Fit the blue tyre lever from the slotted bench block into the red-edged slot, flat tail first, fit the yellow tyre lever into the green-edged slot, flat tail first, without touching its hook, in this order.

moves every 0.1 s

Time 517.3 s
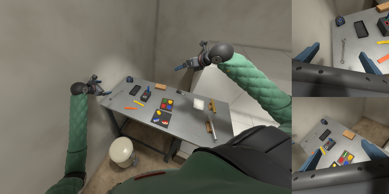C545 R557578393459566563588510547110e673600300 L420623397529556578572540444110e403672257

R499498498 L499499499
hold
R499499499
R498501500 L500498498
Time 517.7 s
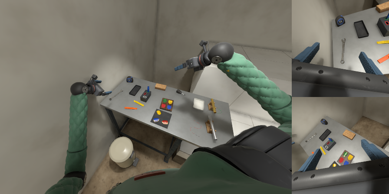C545 R557578393459566563588510547110e673600300 L420623397529556578572540444110e403672257

R497503501499501500500e498501505
R496505502499502501500e496503506
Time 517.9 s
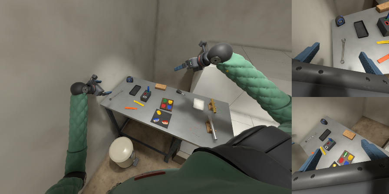C545 R556579393460567563588510546110e673600300 L420622397529556578572540444110e403672257

R495506503499502501500e497503506
R494508503499502500500e496503507
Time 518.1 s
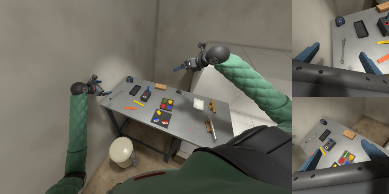C545 R555580394460567563589511545110e672601301 L420622397529556578572540444110e403672257

R493509504498502501500e494504509
R492511504498502501500e494504509
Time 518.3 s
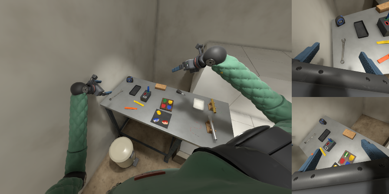C545 R554583395461568562589512543110e671602303 L420623397529556578572540444110e403672257

R490512505498502501500e494505511
R488514506498503501500e492505513
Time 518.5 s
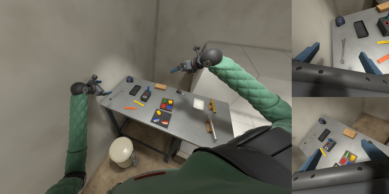C545 R552586397461568562590513541110e670603305 L420622397529556578572540444110e403672257

R487515506498503501500e491505513
R486516506498503501500e491506513
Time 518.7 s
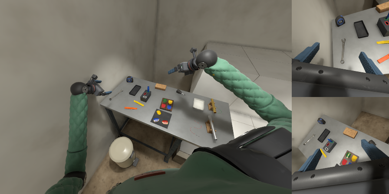C545 R549590399462569562591515539110e668604307 L420623397529556578572540444110e403672257

R485517506497503500500e490507516
R484517506497503500500e489506517
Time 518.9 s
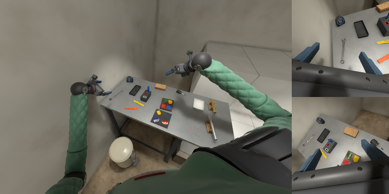C545 R546594400464570561592516536110e666605311 L420623397529556578572540444110e403672257

R483517506498503500500e488506517
R482518505498503500500e487507518
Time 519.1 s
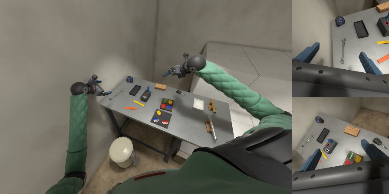C545 R542598402465572561593516534110e664606314 L420623397529556578572540444110e403672257

R480519505498503500500e486506519
R479519505499503500500e486505519
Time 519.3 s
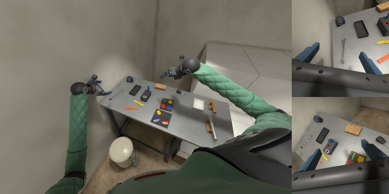C545 R538603403467573560593517531110e661607318 L420622397529556578572540444110e403672257

R479518504499503499500e485504520
R479518503499503499500e485503520
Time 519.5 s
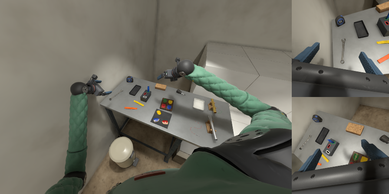C545 R533607405469573560594516529110e658608322 L420622397529556578572540444110e403672257

R478517503500503499500e485502520
R478518503500503498500e484502521
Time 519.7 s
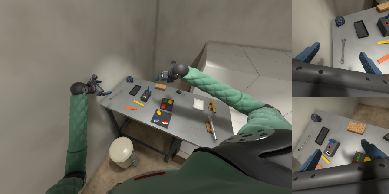C545 R529612405471574561595516526110e656608326 L420623397529556578572540444110e403672257

R479518502500503498500e484501521
R479517502500503498500e486501520
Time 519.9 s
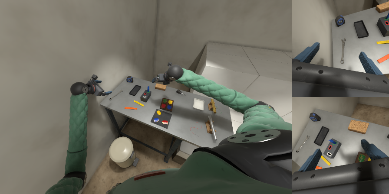C545 R524616406474574561596514524110e652608330 L420623397529556578572540444110e403672257

R480516501501502498500e485499520
R481514501501502498500e486497519
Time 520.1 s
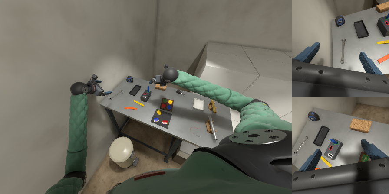C545 R520620407476574562597512522110e649607334 L420622397529556578572540444110e403672257

R483514501501502498500e487496518
R484513501502502498500e486495518
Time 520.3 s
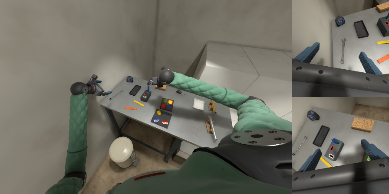C545 R516623407478574563597511521110e647606338 L420622397529556578572540444110e403672257

R485513500502502498500e487495517
R486512500502502497500e487495517
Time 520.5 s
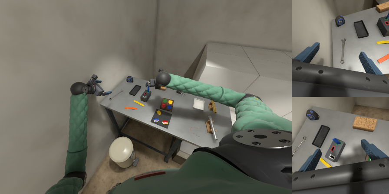C545 R513627408480574565598509519110e644604342 L420622397529556578572540444110e403672257

R488510500502501497500e487494516
R489509500502501498500e489494514
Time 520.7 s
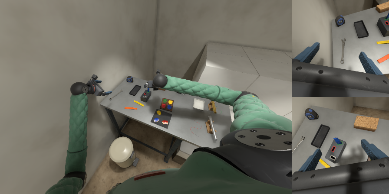C545 R510630408483573566598506518110e642603345 L420623397529556578572540444110e403672257

R491508500503501498500e490494513
R492507500503501498500e490494512
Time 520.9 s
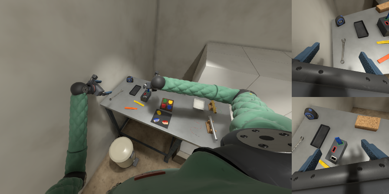C545 R508632408485572568598504518110e640601348 L420622397529556578572540444110e403672257

R493506500502501498500e491495511
R494505500502501499500e493495509
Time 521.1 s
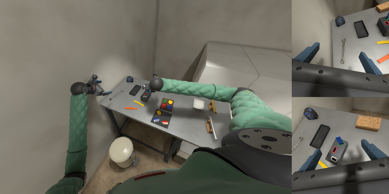C545 R507633409486571569599503517110e638600350 L420622397529556578572540444110e403672257

R495504500502501499500e493496508
R496502500502501499500e493496508
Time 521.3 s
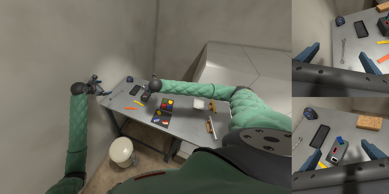C545 R506635409487570570599502516110e637599351 L420623397529556578572540444110e403672257

R497502499e494497506
R498502499501500499500e496499504
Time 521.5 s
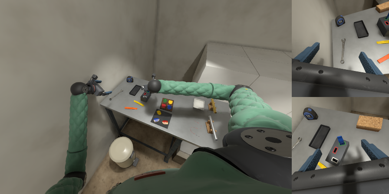C545 R505636409488569571599501516110e636598353 L420623397529556578572540444110e403672257

Re497499503
hold
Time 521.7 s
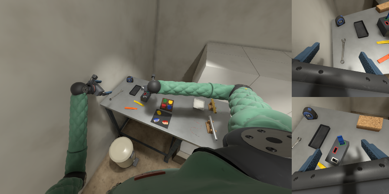C545 R505636409488569572599501516110e636597353 L420623397529556578572540444110e403672257

hold
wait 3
R499498498
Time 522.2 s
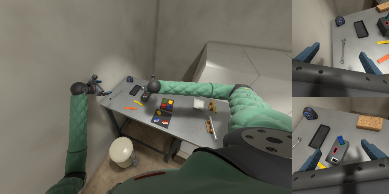C545 R505636409488569572599501516110e636597353 L420623397529556578572540444110e403672257

R499497498
hold
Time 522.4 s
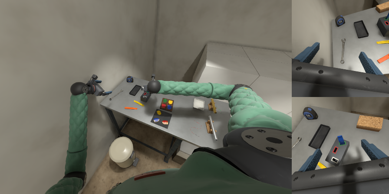C545 R505636409488569572599501516110e636597353 L420623397529556578572540444110e403672257

hold
hold
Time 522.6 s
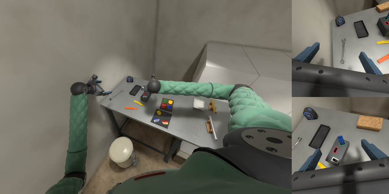C545 R505636409488569572599501516110e636597353 L420623397529556578572540444110e403672257

R499504502500500499482
R499510506500500499460
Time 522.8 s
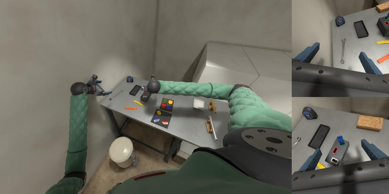C545 R505638410489569572599500516110e636597353 L420622397529556578572540444110e403672257

R498518511500500500460
R498524515501500500460
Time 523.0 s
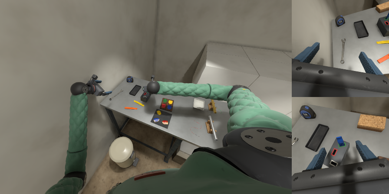C545 R505642413489569572599500516072e635599353 L420623397529556578572540444110e403672257

R498523515501500500460
R498519514500500500470
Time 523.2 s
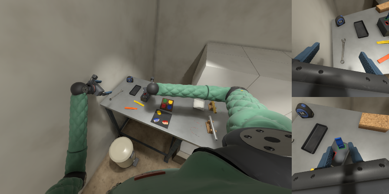C545 R504647417489569572599500516035e634601353 L420623397529556578572540444110e403672257

R498513512e493503504
R498508508
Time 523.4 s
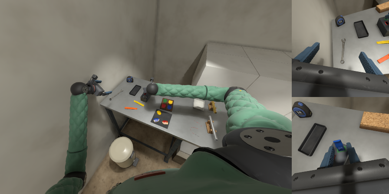C545 R504650419489569572599500516034e633602353 L420623397529556578572540444110e403672257

R499502504
hold
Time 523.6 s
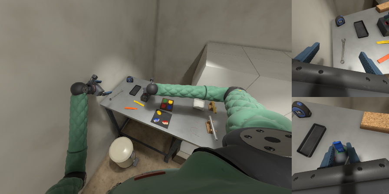C545 R504651420489569572599500516034e632602353 L420623397529556578572540444110e403672257

hold
hold
R499499499500500500466
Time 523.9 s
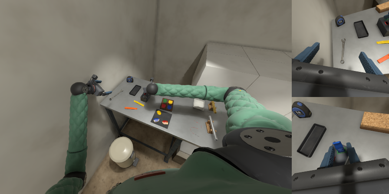C545 R504651420489569572599500516034e632602353 L420623397529556578572540444110e403672257

hold
hold
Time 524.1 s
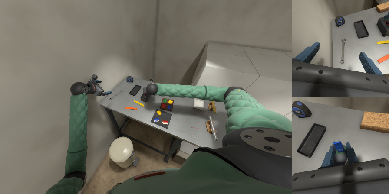C545 R504651420489569572599500516019e632602353 L420623397529556578572540444110e403672257

hold
hold
hold
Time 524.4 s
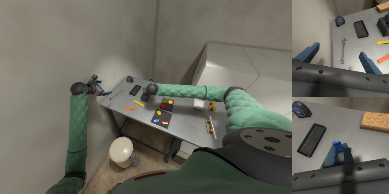C545 R504651420489569572599500516017e632602354 L420623397529556578572540444110e403672257

R500496498
R500489498
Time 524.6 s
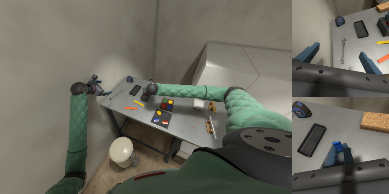C545 R504650420489569572599500516017e632602353 L420623397529556578572540444110e403672257

R499481499
R499476499
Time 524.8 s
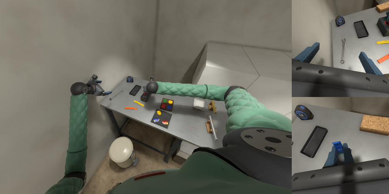C545 R504646420489569572599500516017e632601354 L420623397529556578572540444110e403672257

R499474498500499500500
R498476498500495500500
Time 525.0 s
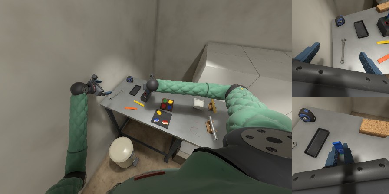C545 R503641420487569571599500517017e633599354 L420623397529556578572540444110e403672257

R497481498501491500500
R495490496500486500500
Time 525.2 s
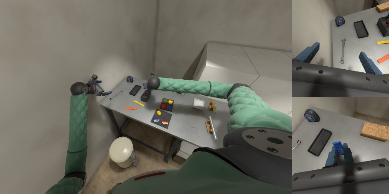C545 R503638419482569570597500525017e635597354 L420623397529556578572540444110e403672257

R493497495500483500500e512488496
R494500495500482500500
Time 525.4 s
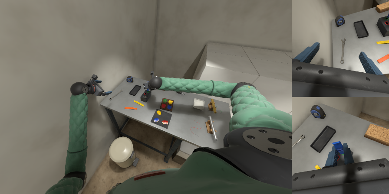C545 R501638419473569567593499538017e638594353 L420622397529556578572540444110e403672257

R493499494500481500500
R494499494500481500500
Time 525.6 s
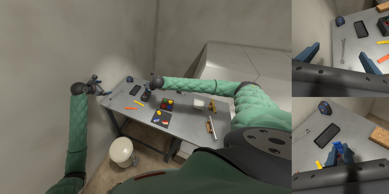C545 R500638417464569563586499551017e641591352 L420622397529556578572540444110e403672257

R494499494500481501500
R494499494500481501500
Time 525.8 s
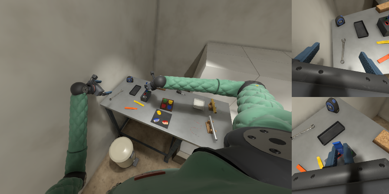C545 R499638417457569559580500559017e643589350 L420622397529556578572540444110e403672257

R494499493500481500500
R494499493500482500500e503486502 L499499499
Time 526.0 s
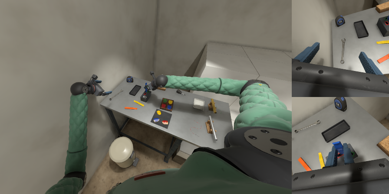C545 R497638415447569550569500573017e645586349 L420622397529556578572540444110e403672257

R494499494500481500500
R495499494499482500500
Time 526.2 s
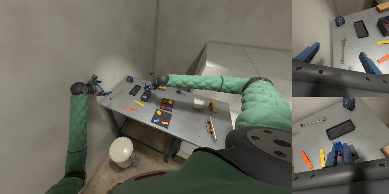C545 R497638415442569544560499580017e646583350 L420623397529556578572540444110e403672257

R496500493499484500500
R497499495500488500500
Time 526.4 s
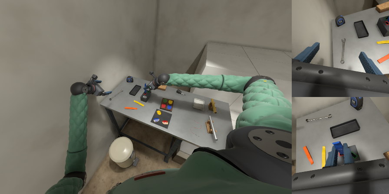C545 R496638413437569536550500587017e647580350 L420623397529556578572540444110e403672257

R497498496500492500500
hold
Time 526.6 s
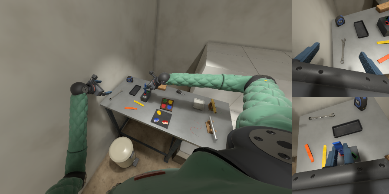C545 R495638413435569532544500590017e647579350 L420622397529556578572540444110e403672257

hold
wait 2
R499502498
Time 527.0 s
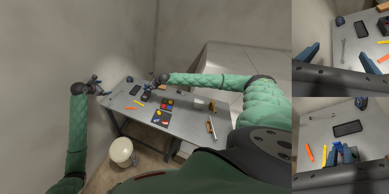C545 R495638413435569532544500590017e647579350 L420623397529556578572540444110e403672257

R499506498
R500507499
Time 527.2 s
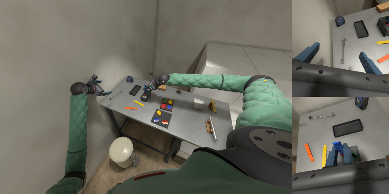C545 R495639412435569532544500590017e647580350 L420622397529556578572540444110e403672257

R500507499
R500508499
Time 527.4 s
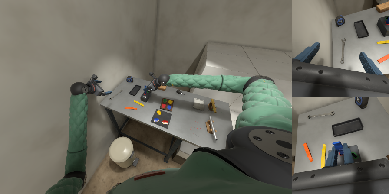C545 R495642413435569532544500590017e647581350 L420623397529556578572540444110e403672257

R499511498
R499513498
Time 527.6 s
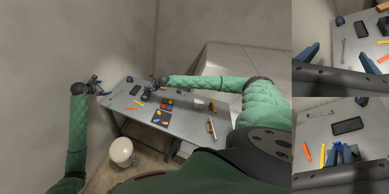C545 R495644413435569532544500590017e646582350 L420623397529556578572540444110e403672257

R499514499
R499513499
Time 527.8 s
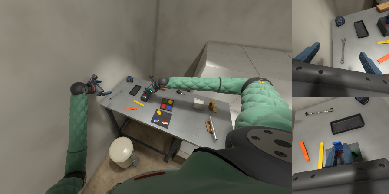C545 R495648413435569532544500590017e646584350 L420623397529556578572540444110e403672257

R500511498
R500506498
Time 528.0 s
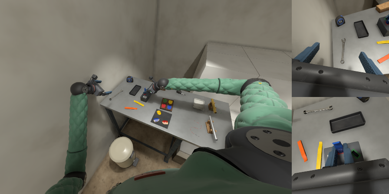C545 R495651413435569532544500590017e645585350 L420623397529556578572540444110e403672257

hold
hold
R499499499500500500517
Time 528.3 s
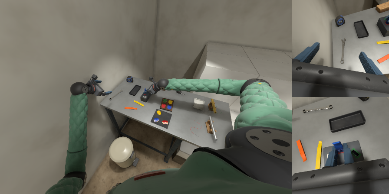C545 R495651413435569532544500590017e645585350 L420622397529556578572540444110e403672257

hold
hold
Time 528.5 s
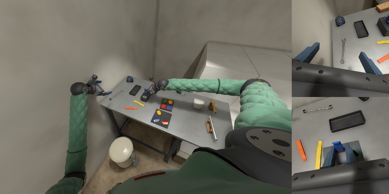C545 R495651413435569532544500590034e645585350 L420623397529556578572540444110e403672257

hold
hold
hold
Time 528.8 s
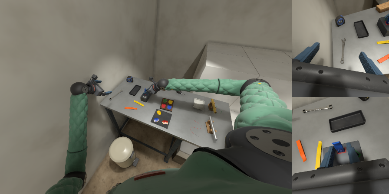C545 R495651413435569532544500590034e645585350 L420623397529556578572540444110e403672257

Le492497502
Re496498504 Le477492499
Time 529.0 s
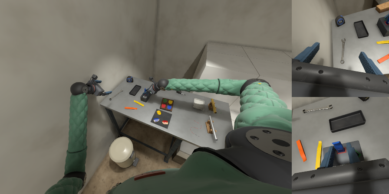C545 R495651413435569532544500590034e645585350 L420622397529556578572540444110e402672257

L499498499e467488497
Le465487497
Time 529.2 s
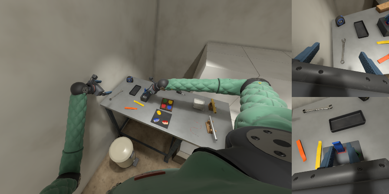C545 R495651413435569532544500590034e645584350 L420623397529556578572541444110e394669255

Le465486498
Le465484499
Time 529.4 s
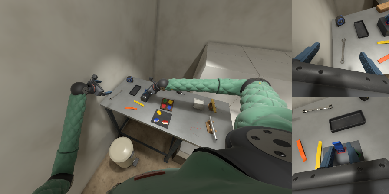C545 R495651413435569532544500590034e645584350 L420622397529556578572540444110e387666254

Le467483499
Le468482499
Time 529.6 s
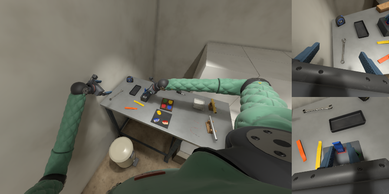C545 R495651413435569532544500590034e646584350 L420622397529556578572541444110e379663253

Le476486500
hold
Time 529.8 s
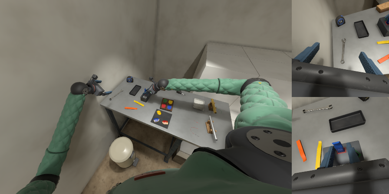C545 R495651413435569532544500590034e646584350 L420623397529556578572541444110e374660252

hold
hold
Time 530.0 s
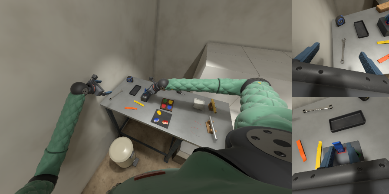C545 R495651413435569532544500590034e646584350 L420622397529556578572540444110e373659252

R506495495 L507501499499503499493
R512489492 L514504499497506498476
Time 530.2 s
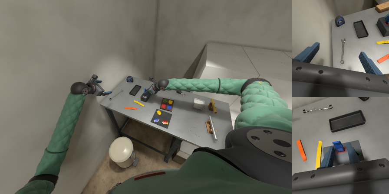C545 R496651412435569532544500590034e647584349 L422623397531556577572540442110e373659253

R519481489 L524507499496511497500
R521474488 L531510498494514497476e501494516
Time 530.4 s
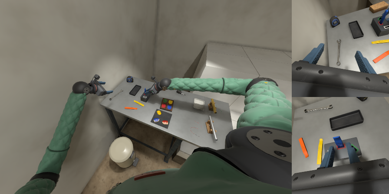C545 R500647410435569532544500590034e650581346 L426625397538558573568536436086e374659254

R517463490 L535512498492516497500
R513454493 L536512499492517497488
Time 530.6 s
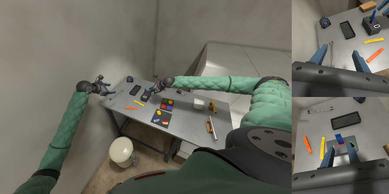C545 R504640408435569532544500590034e654576343 L434627397547561564561531427069e374657258

R518455495500502500500 L535512498492518498500
R527461498500506500500 L532511498493518499492
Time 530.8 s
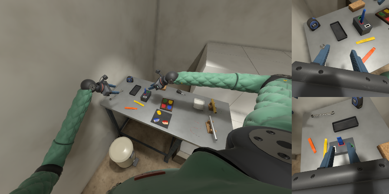C545 R508630407435569533545500589034e658572340 L442630397556563554551525418057e375656263

R538470499500509500500e522479476 L530512497493518500500
R545480499500511500500e523478472 L528511497494518501496
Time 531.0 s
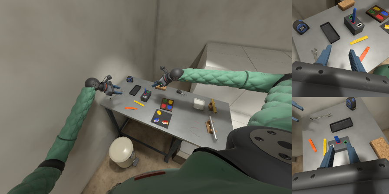C545 R516624407437569537551500586034e664567334 L449633397562566542539521410049e377655267

R549486500500513500500 L526511497494518501500
R549490500500513500500 L523511497494518501500
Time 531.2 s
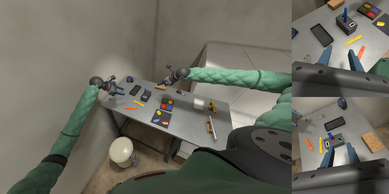C545 R527621408441569543559500581034e669562326 L454636397567568531526517405045e378653273

R550491501500513499500 L522512497495519501500
R548491501500512499500 L521511497496518502497
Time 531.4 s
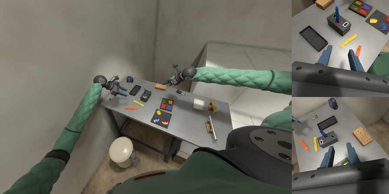C545 R538619409446569548567500574034e674558318 L460639396570569518512513402045e380651278

R546492501500512500500 L519511497496518503500
R541492500500511500500 L518510496496518503500
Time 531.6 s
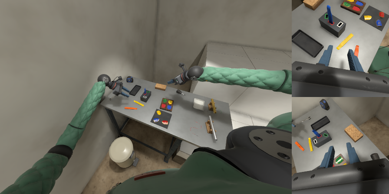C545 R546618409450569552572500570034e678553311 L463641396570571509502511401042e382648283

R532493500500509500500 L518511496497519503500
R520495500500505500500 L517511497497518503500
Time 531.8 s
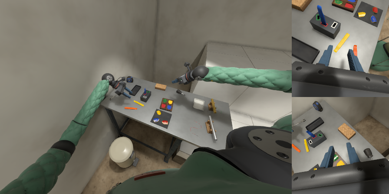C545 R556616410454569556578500563034e680550306 L468645395568573494483508402042e385646288

R509497499 L516511498497518503500
R502498499 L517511497498519503500
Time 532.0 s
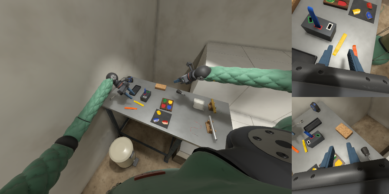C545 R558616410455569557579501561034e681549304 L472648395565574483470505405042e388643293

L516510497498518504500
L515508497498516504500e511480527
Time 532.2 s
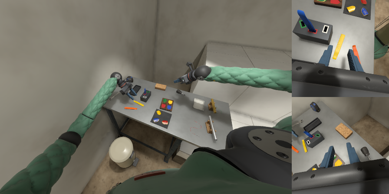C545 R558616410455569557579501561034e681549304 L475650395560575473457502410042e391641298

R499498498501501500500 L511506498499512503500e504479522
L506503498500508502500e502483516
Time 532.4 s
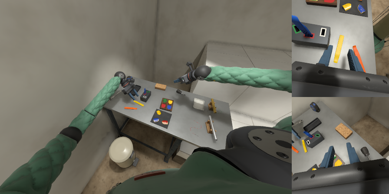C545 R558616410455569557579501561034e681549304 L478652394556576468450500414042e391636302

Le503490510
R499498498
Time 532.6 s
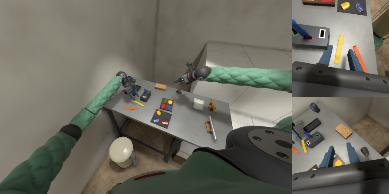C545 R558616410456569558580500561034e681549304 L479653394554577465445500416042e390634304

hold
hold
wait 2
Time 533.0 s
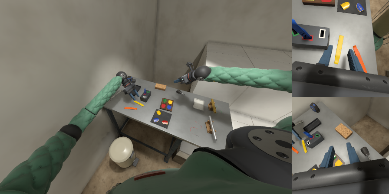C545 R558616410456569558580500561034e681549304 L479653394554577465446500416042e390634304

hold
L499497498
hold
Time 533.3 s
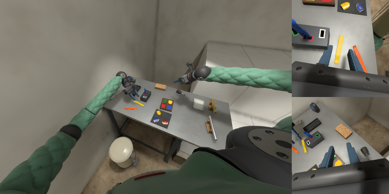C545 R558616410456569558580500561034e681549304 L479652394554577465446500416042e390634304

hold
hold
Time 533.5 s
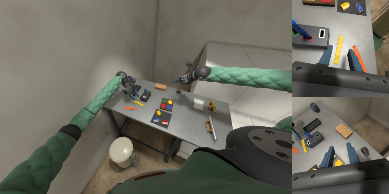C545 R558616410456569558580500561034e681549304 L479652394554577465446500416042e390634304

L503507497500501500492
L506515495500501500484
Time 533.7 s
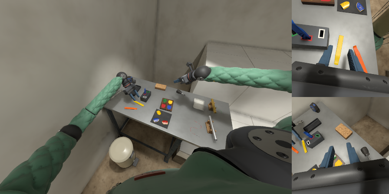C545 R558616410456569558580500561034e681549304 L479654394554577465445500416042e391635304

L507521493
L505523494
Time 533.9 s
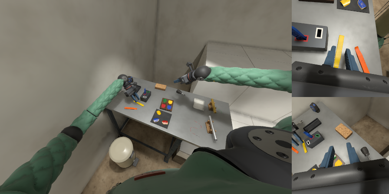C545 R558616410456569558580500561034e681549304 L481660392553577464445499417026e392637302

L503520496
L500513498
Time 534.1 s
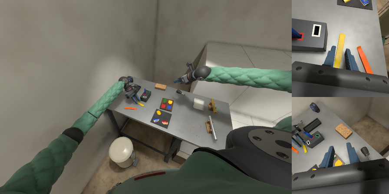C545 R558616410456569558580500561034e681549304 L482664392553577464445500417026e393638301

L499506499
hold
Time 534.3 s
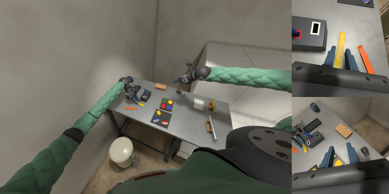C545 R558616410456569558580500561034e681549304 L482665392553577464445500417026e393639301

hold
hold
L500498498501500500474
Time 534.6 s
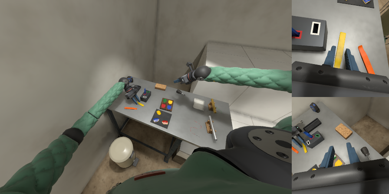C545 R558616410456569558580500561034e681549304 L482665392553577464445500417026e393639301

hold
hold
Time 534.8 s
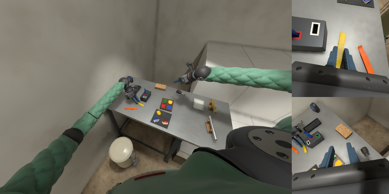C545 R558616410456569558580500561034e681549304 L482665392553577465445500417017e393639301

hold
L500494499
L500484500500500499500
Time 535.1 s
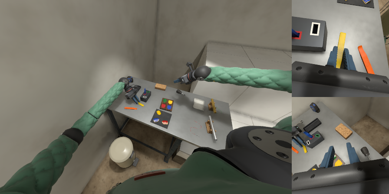C545 R558616410456569558580500561034e681549304 L482665392553577465445500417017e393639301

L501472501504500497500
L503461502509500493500
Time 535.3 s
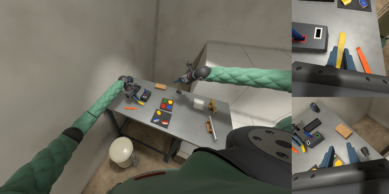C545 R558616410456569558580500561034e681549304 L482659392555577467445503417017e392638301

L504455503513501491500
L505453504516501491500
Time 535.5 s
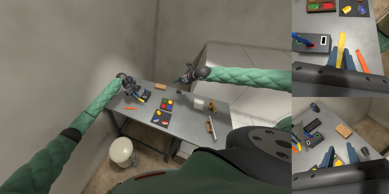C545 R558616409456569558580500561034e681549304 L483649393560576474445515418017e390638300

L505456505517500492500
L506461506518500493500
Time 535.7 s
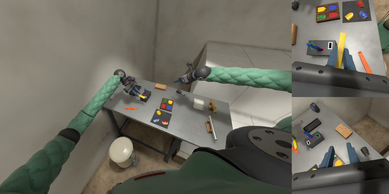C545 R558616410456569558580500561034e681549304 L484640395564575484446529421017e388637300

L508468506519500495500
L509473507519500497500
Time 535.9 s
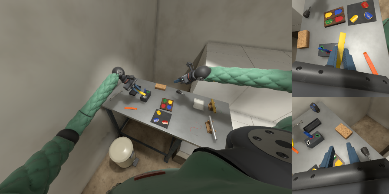C545 R558616410456569558580500561034e681549304 L486633397567574495447542426017e388638299

L509479508519500498500e499498502
L509483508519500499500
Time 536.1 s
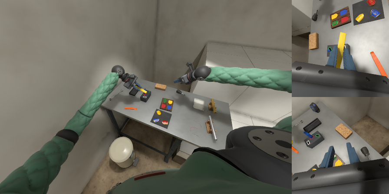C545 R558616410456569558580500561034e681549304 L488629398567574503447550431017e387637299

L509485508519500501500
L509487509519500503500
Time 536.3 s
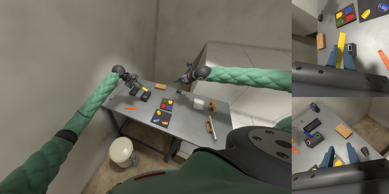C545 R558616410456569558580500561034e681549304 L490625401567573516447561441017e386637299

L509489509519500504500
L509491508518499505500
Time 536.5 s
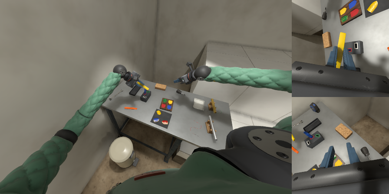C545 R558616410456569558580500561034e681549304 L493623403564572526445567451017e386637299

L509493508517499507500
L509493509518499508500
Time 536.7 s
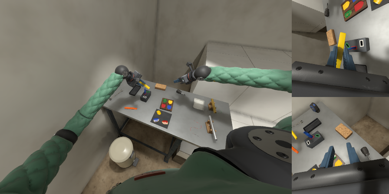C545 R558616410456569558580500561034e681549304 L495622405560571536441570459017e386636300

L509494509517499509500
L509495508516499511500
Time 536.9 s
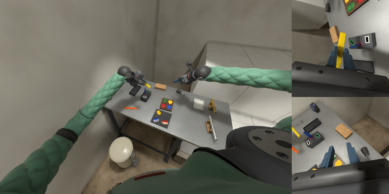C545 R558616410456569558580500561034e681549304 L496621407556570543438571466017e386635301

L508496508515499512500
L508496508514499513500
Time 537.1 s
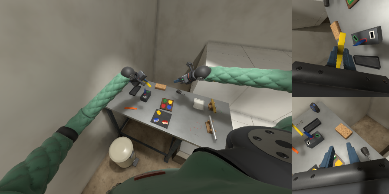C545 R558616410456569558580500561034e681549304 L499620410548570554430567475017e387634303

L508495508513499514500
L508495507512498515500
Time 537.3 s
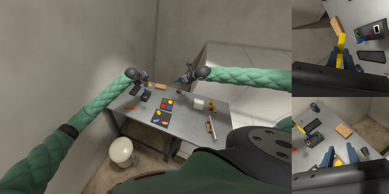C545 R558616410456569558580500561034e681549304 L500620412540569561423561481017e388631305

L507497507511498516500e509484518
L507498507510498517500e509481519
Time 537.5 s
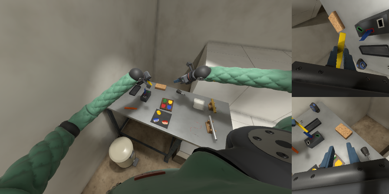C545 R558616410456569558580500561034e681549304 L502619414531568567417553485017e389628309

L505501506508499517500
L504506504506499517500
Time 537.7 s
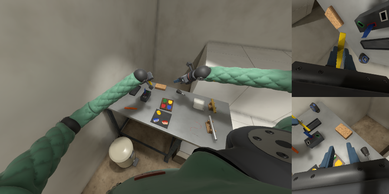C545 R558616410456569558580500561034e681549304 L503620416521567571411543487017e391624312

L502513503505498518500
L501519501504498519500
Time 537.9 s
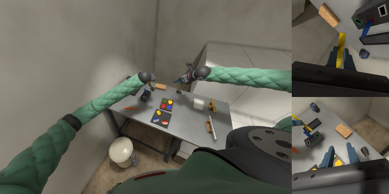C545 R558616410456569558580500561034e681549304 L504623417512566574406531487017e393622315

L499525500503498519500
L497529500502498518500e512494509
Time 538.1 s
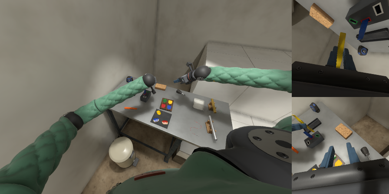C545 R558616410456569558580500561034e681549304 L504628417501566575402517486017e395620317

L496527499501498515500e511495508
L497518498500498510500e510497506
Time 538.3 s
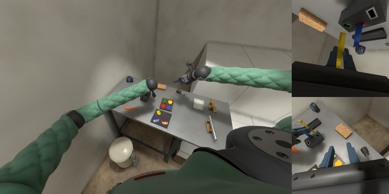C545 R558616410456569558580500561034e681549304 L503635417492564576401505485017e396619318

L498509498500499505500
L499502498500500503500
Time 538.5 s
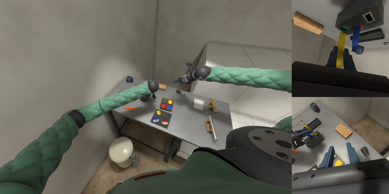C545 R558616409456569558580500561034e681549304 L503638417488564576401501484017e397619319

hold
hold
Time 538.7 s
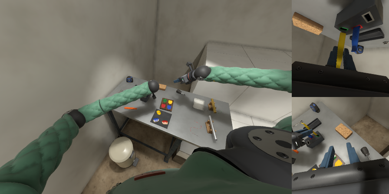C545 R558616410456569558580500561034e681549304 L503638417488564576401499484017e397618319

hold
L500502500499500499500
L500506500
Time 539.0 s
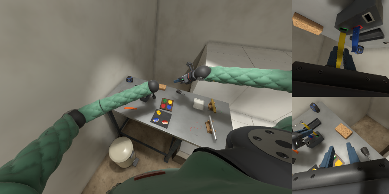C545 R558616410456569558580500561034e681549304 L503638417488565575401500484017e398619319

L500508500499500500500
L499507499
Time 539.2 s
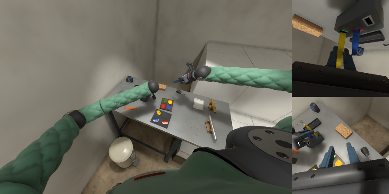C545 R558616410456569558580500561034e681549304 L503641417488565575401500484017e398620319

L499508498
L500510498
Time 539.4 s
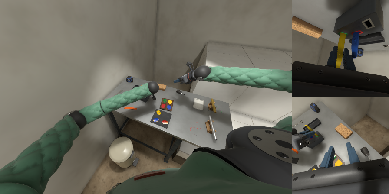C545 R558616410456569558580500561034e681549304 L503643417488566575401500484017e398621318

L500513499
L500515499e504505498
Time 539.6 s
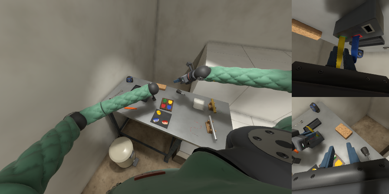C545 R558616410456569558580500561034e681549304 L503646417488565575401500484017e399622317

L499515499e504504498
L499511499e504504498
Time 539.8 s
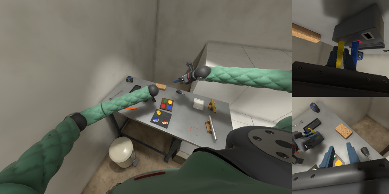C545 R558616410456569558580500561034e681549304 L503649417488565575401500484017e399623317

L499506498
hold
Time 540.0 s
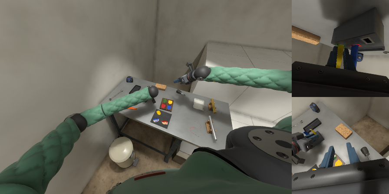C545 R558616410456569558580500561034e681549304 L503651417488565575401500484017e399624316

hold
hold
L500500499499500500510
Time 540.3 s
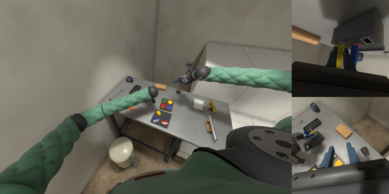C545 R558616410456569558580500561034e680549304 L503651417488565575401500484017e399624316

L500500499499500500507
hold
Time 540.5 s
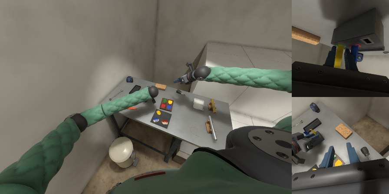C545 R558616410456569558580500561034e681549304 L503652417488566574401499484024e399624316

L499499499500500499500
L500495495
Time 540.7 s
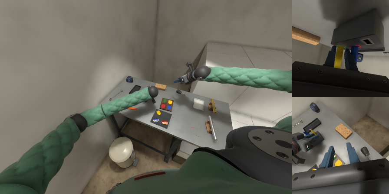C545 R558616410456569558580500561034e680549304 L503652417488566574401500484024e399624316

L501492489
L502489483
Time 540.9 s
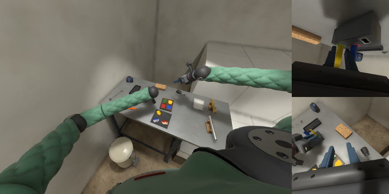C545 R558616409456569558580500561034e681549304 L503650414488566575401500484024e398624315

L502486477e499500500
L503479474e499497502
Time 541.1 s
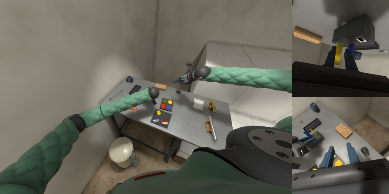C545 R558616410456569558580500561034e681549304 L504647409488566575401500484024e397624315

L504470473e500495504
L504463473500500500510e502492506
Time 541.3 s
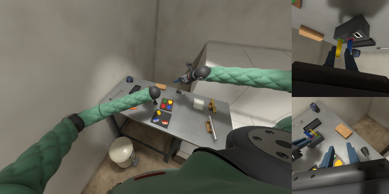C545 R558616410456569558580500561034e681549304 L505640404488566575401500484024e396623315

L504460473e503491507
L503461475500500500540e504490508
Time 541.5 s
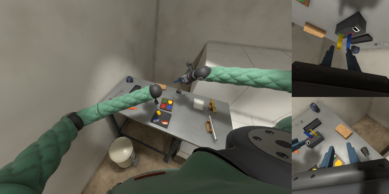C545 R558616410456569558580500561034e681549304 L506631398489566575401501484044e396621317

L503464477500500500532e505491508
L502471482500500501525e506492507
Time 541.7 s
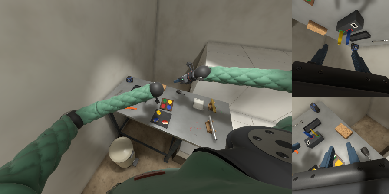C545 R558616410456569558580500561034e681549304 L507624394489566575401500485076e396619318

L502478487e506494506
L501487492e505497504
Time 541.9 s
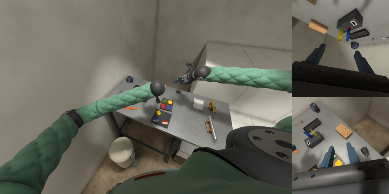C545 R558616410456569558580500561034e681549304 L507621391488566575401500485079e396618319

Le504499502
hold
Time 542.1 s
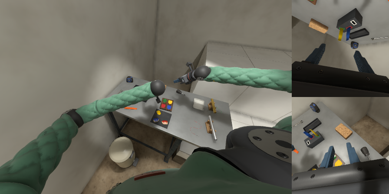C545 R558616410456569558580500561034e680549304 L507620391488566574401500485079e396618319

hold
hold
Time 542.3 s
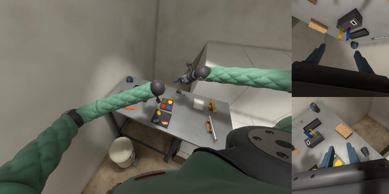C545 R558616410456569558580500561034e681549304 L507620391488566574401500484079e396618319

hold
hold
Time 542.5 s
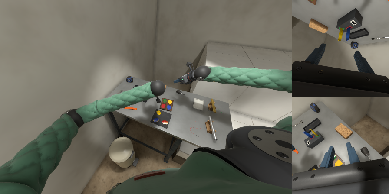C545 R558616410456569558580500561034e681549304 L507620391488566574401500484079e396618319

hold
hold
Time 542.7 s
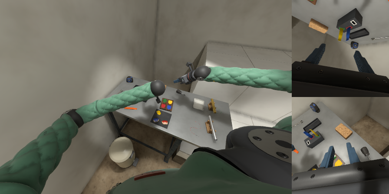C545 R558616410456569558580500561034e680549304 L507620391488566574401500484079e396618319

hold
hold
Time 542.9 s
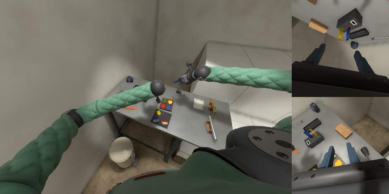C545 R558616410456569558580500561034e680549304 L507620391488566574401500484079e396618319

done
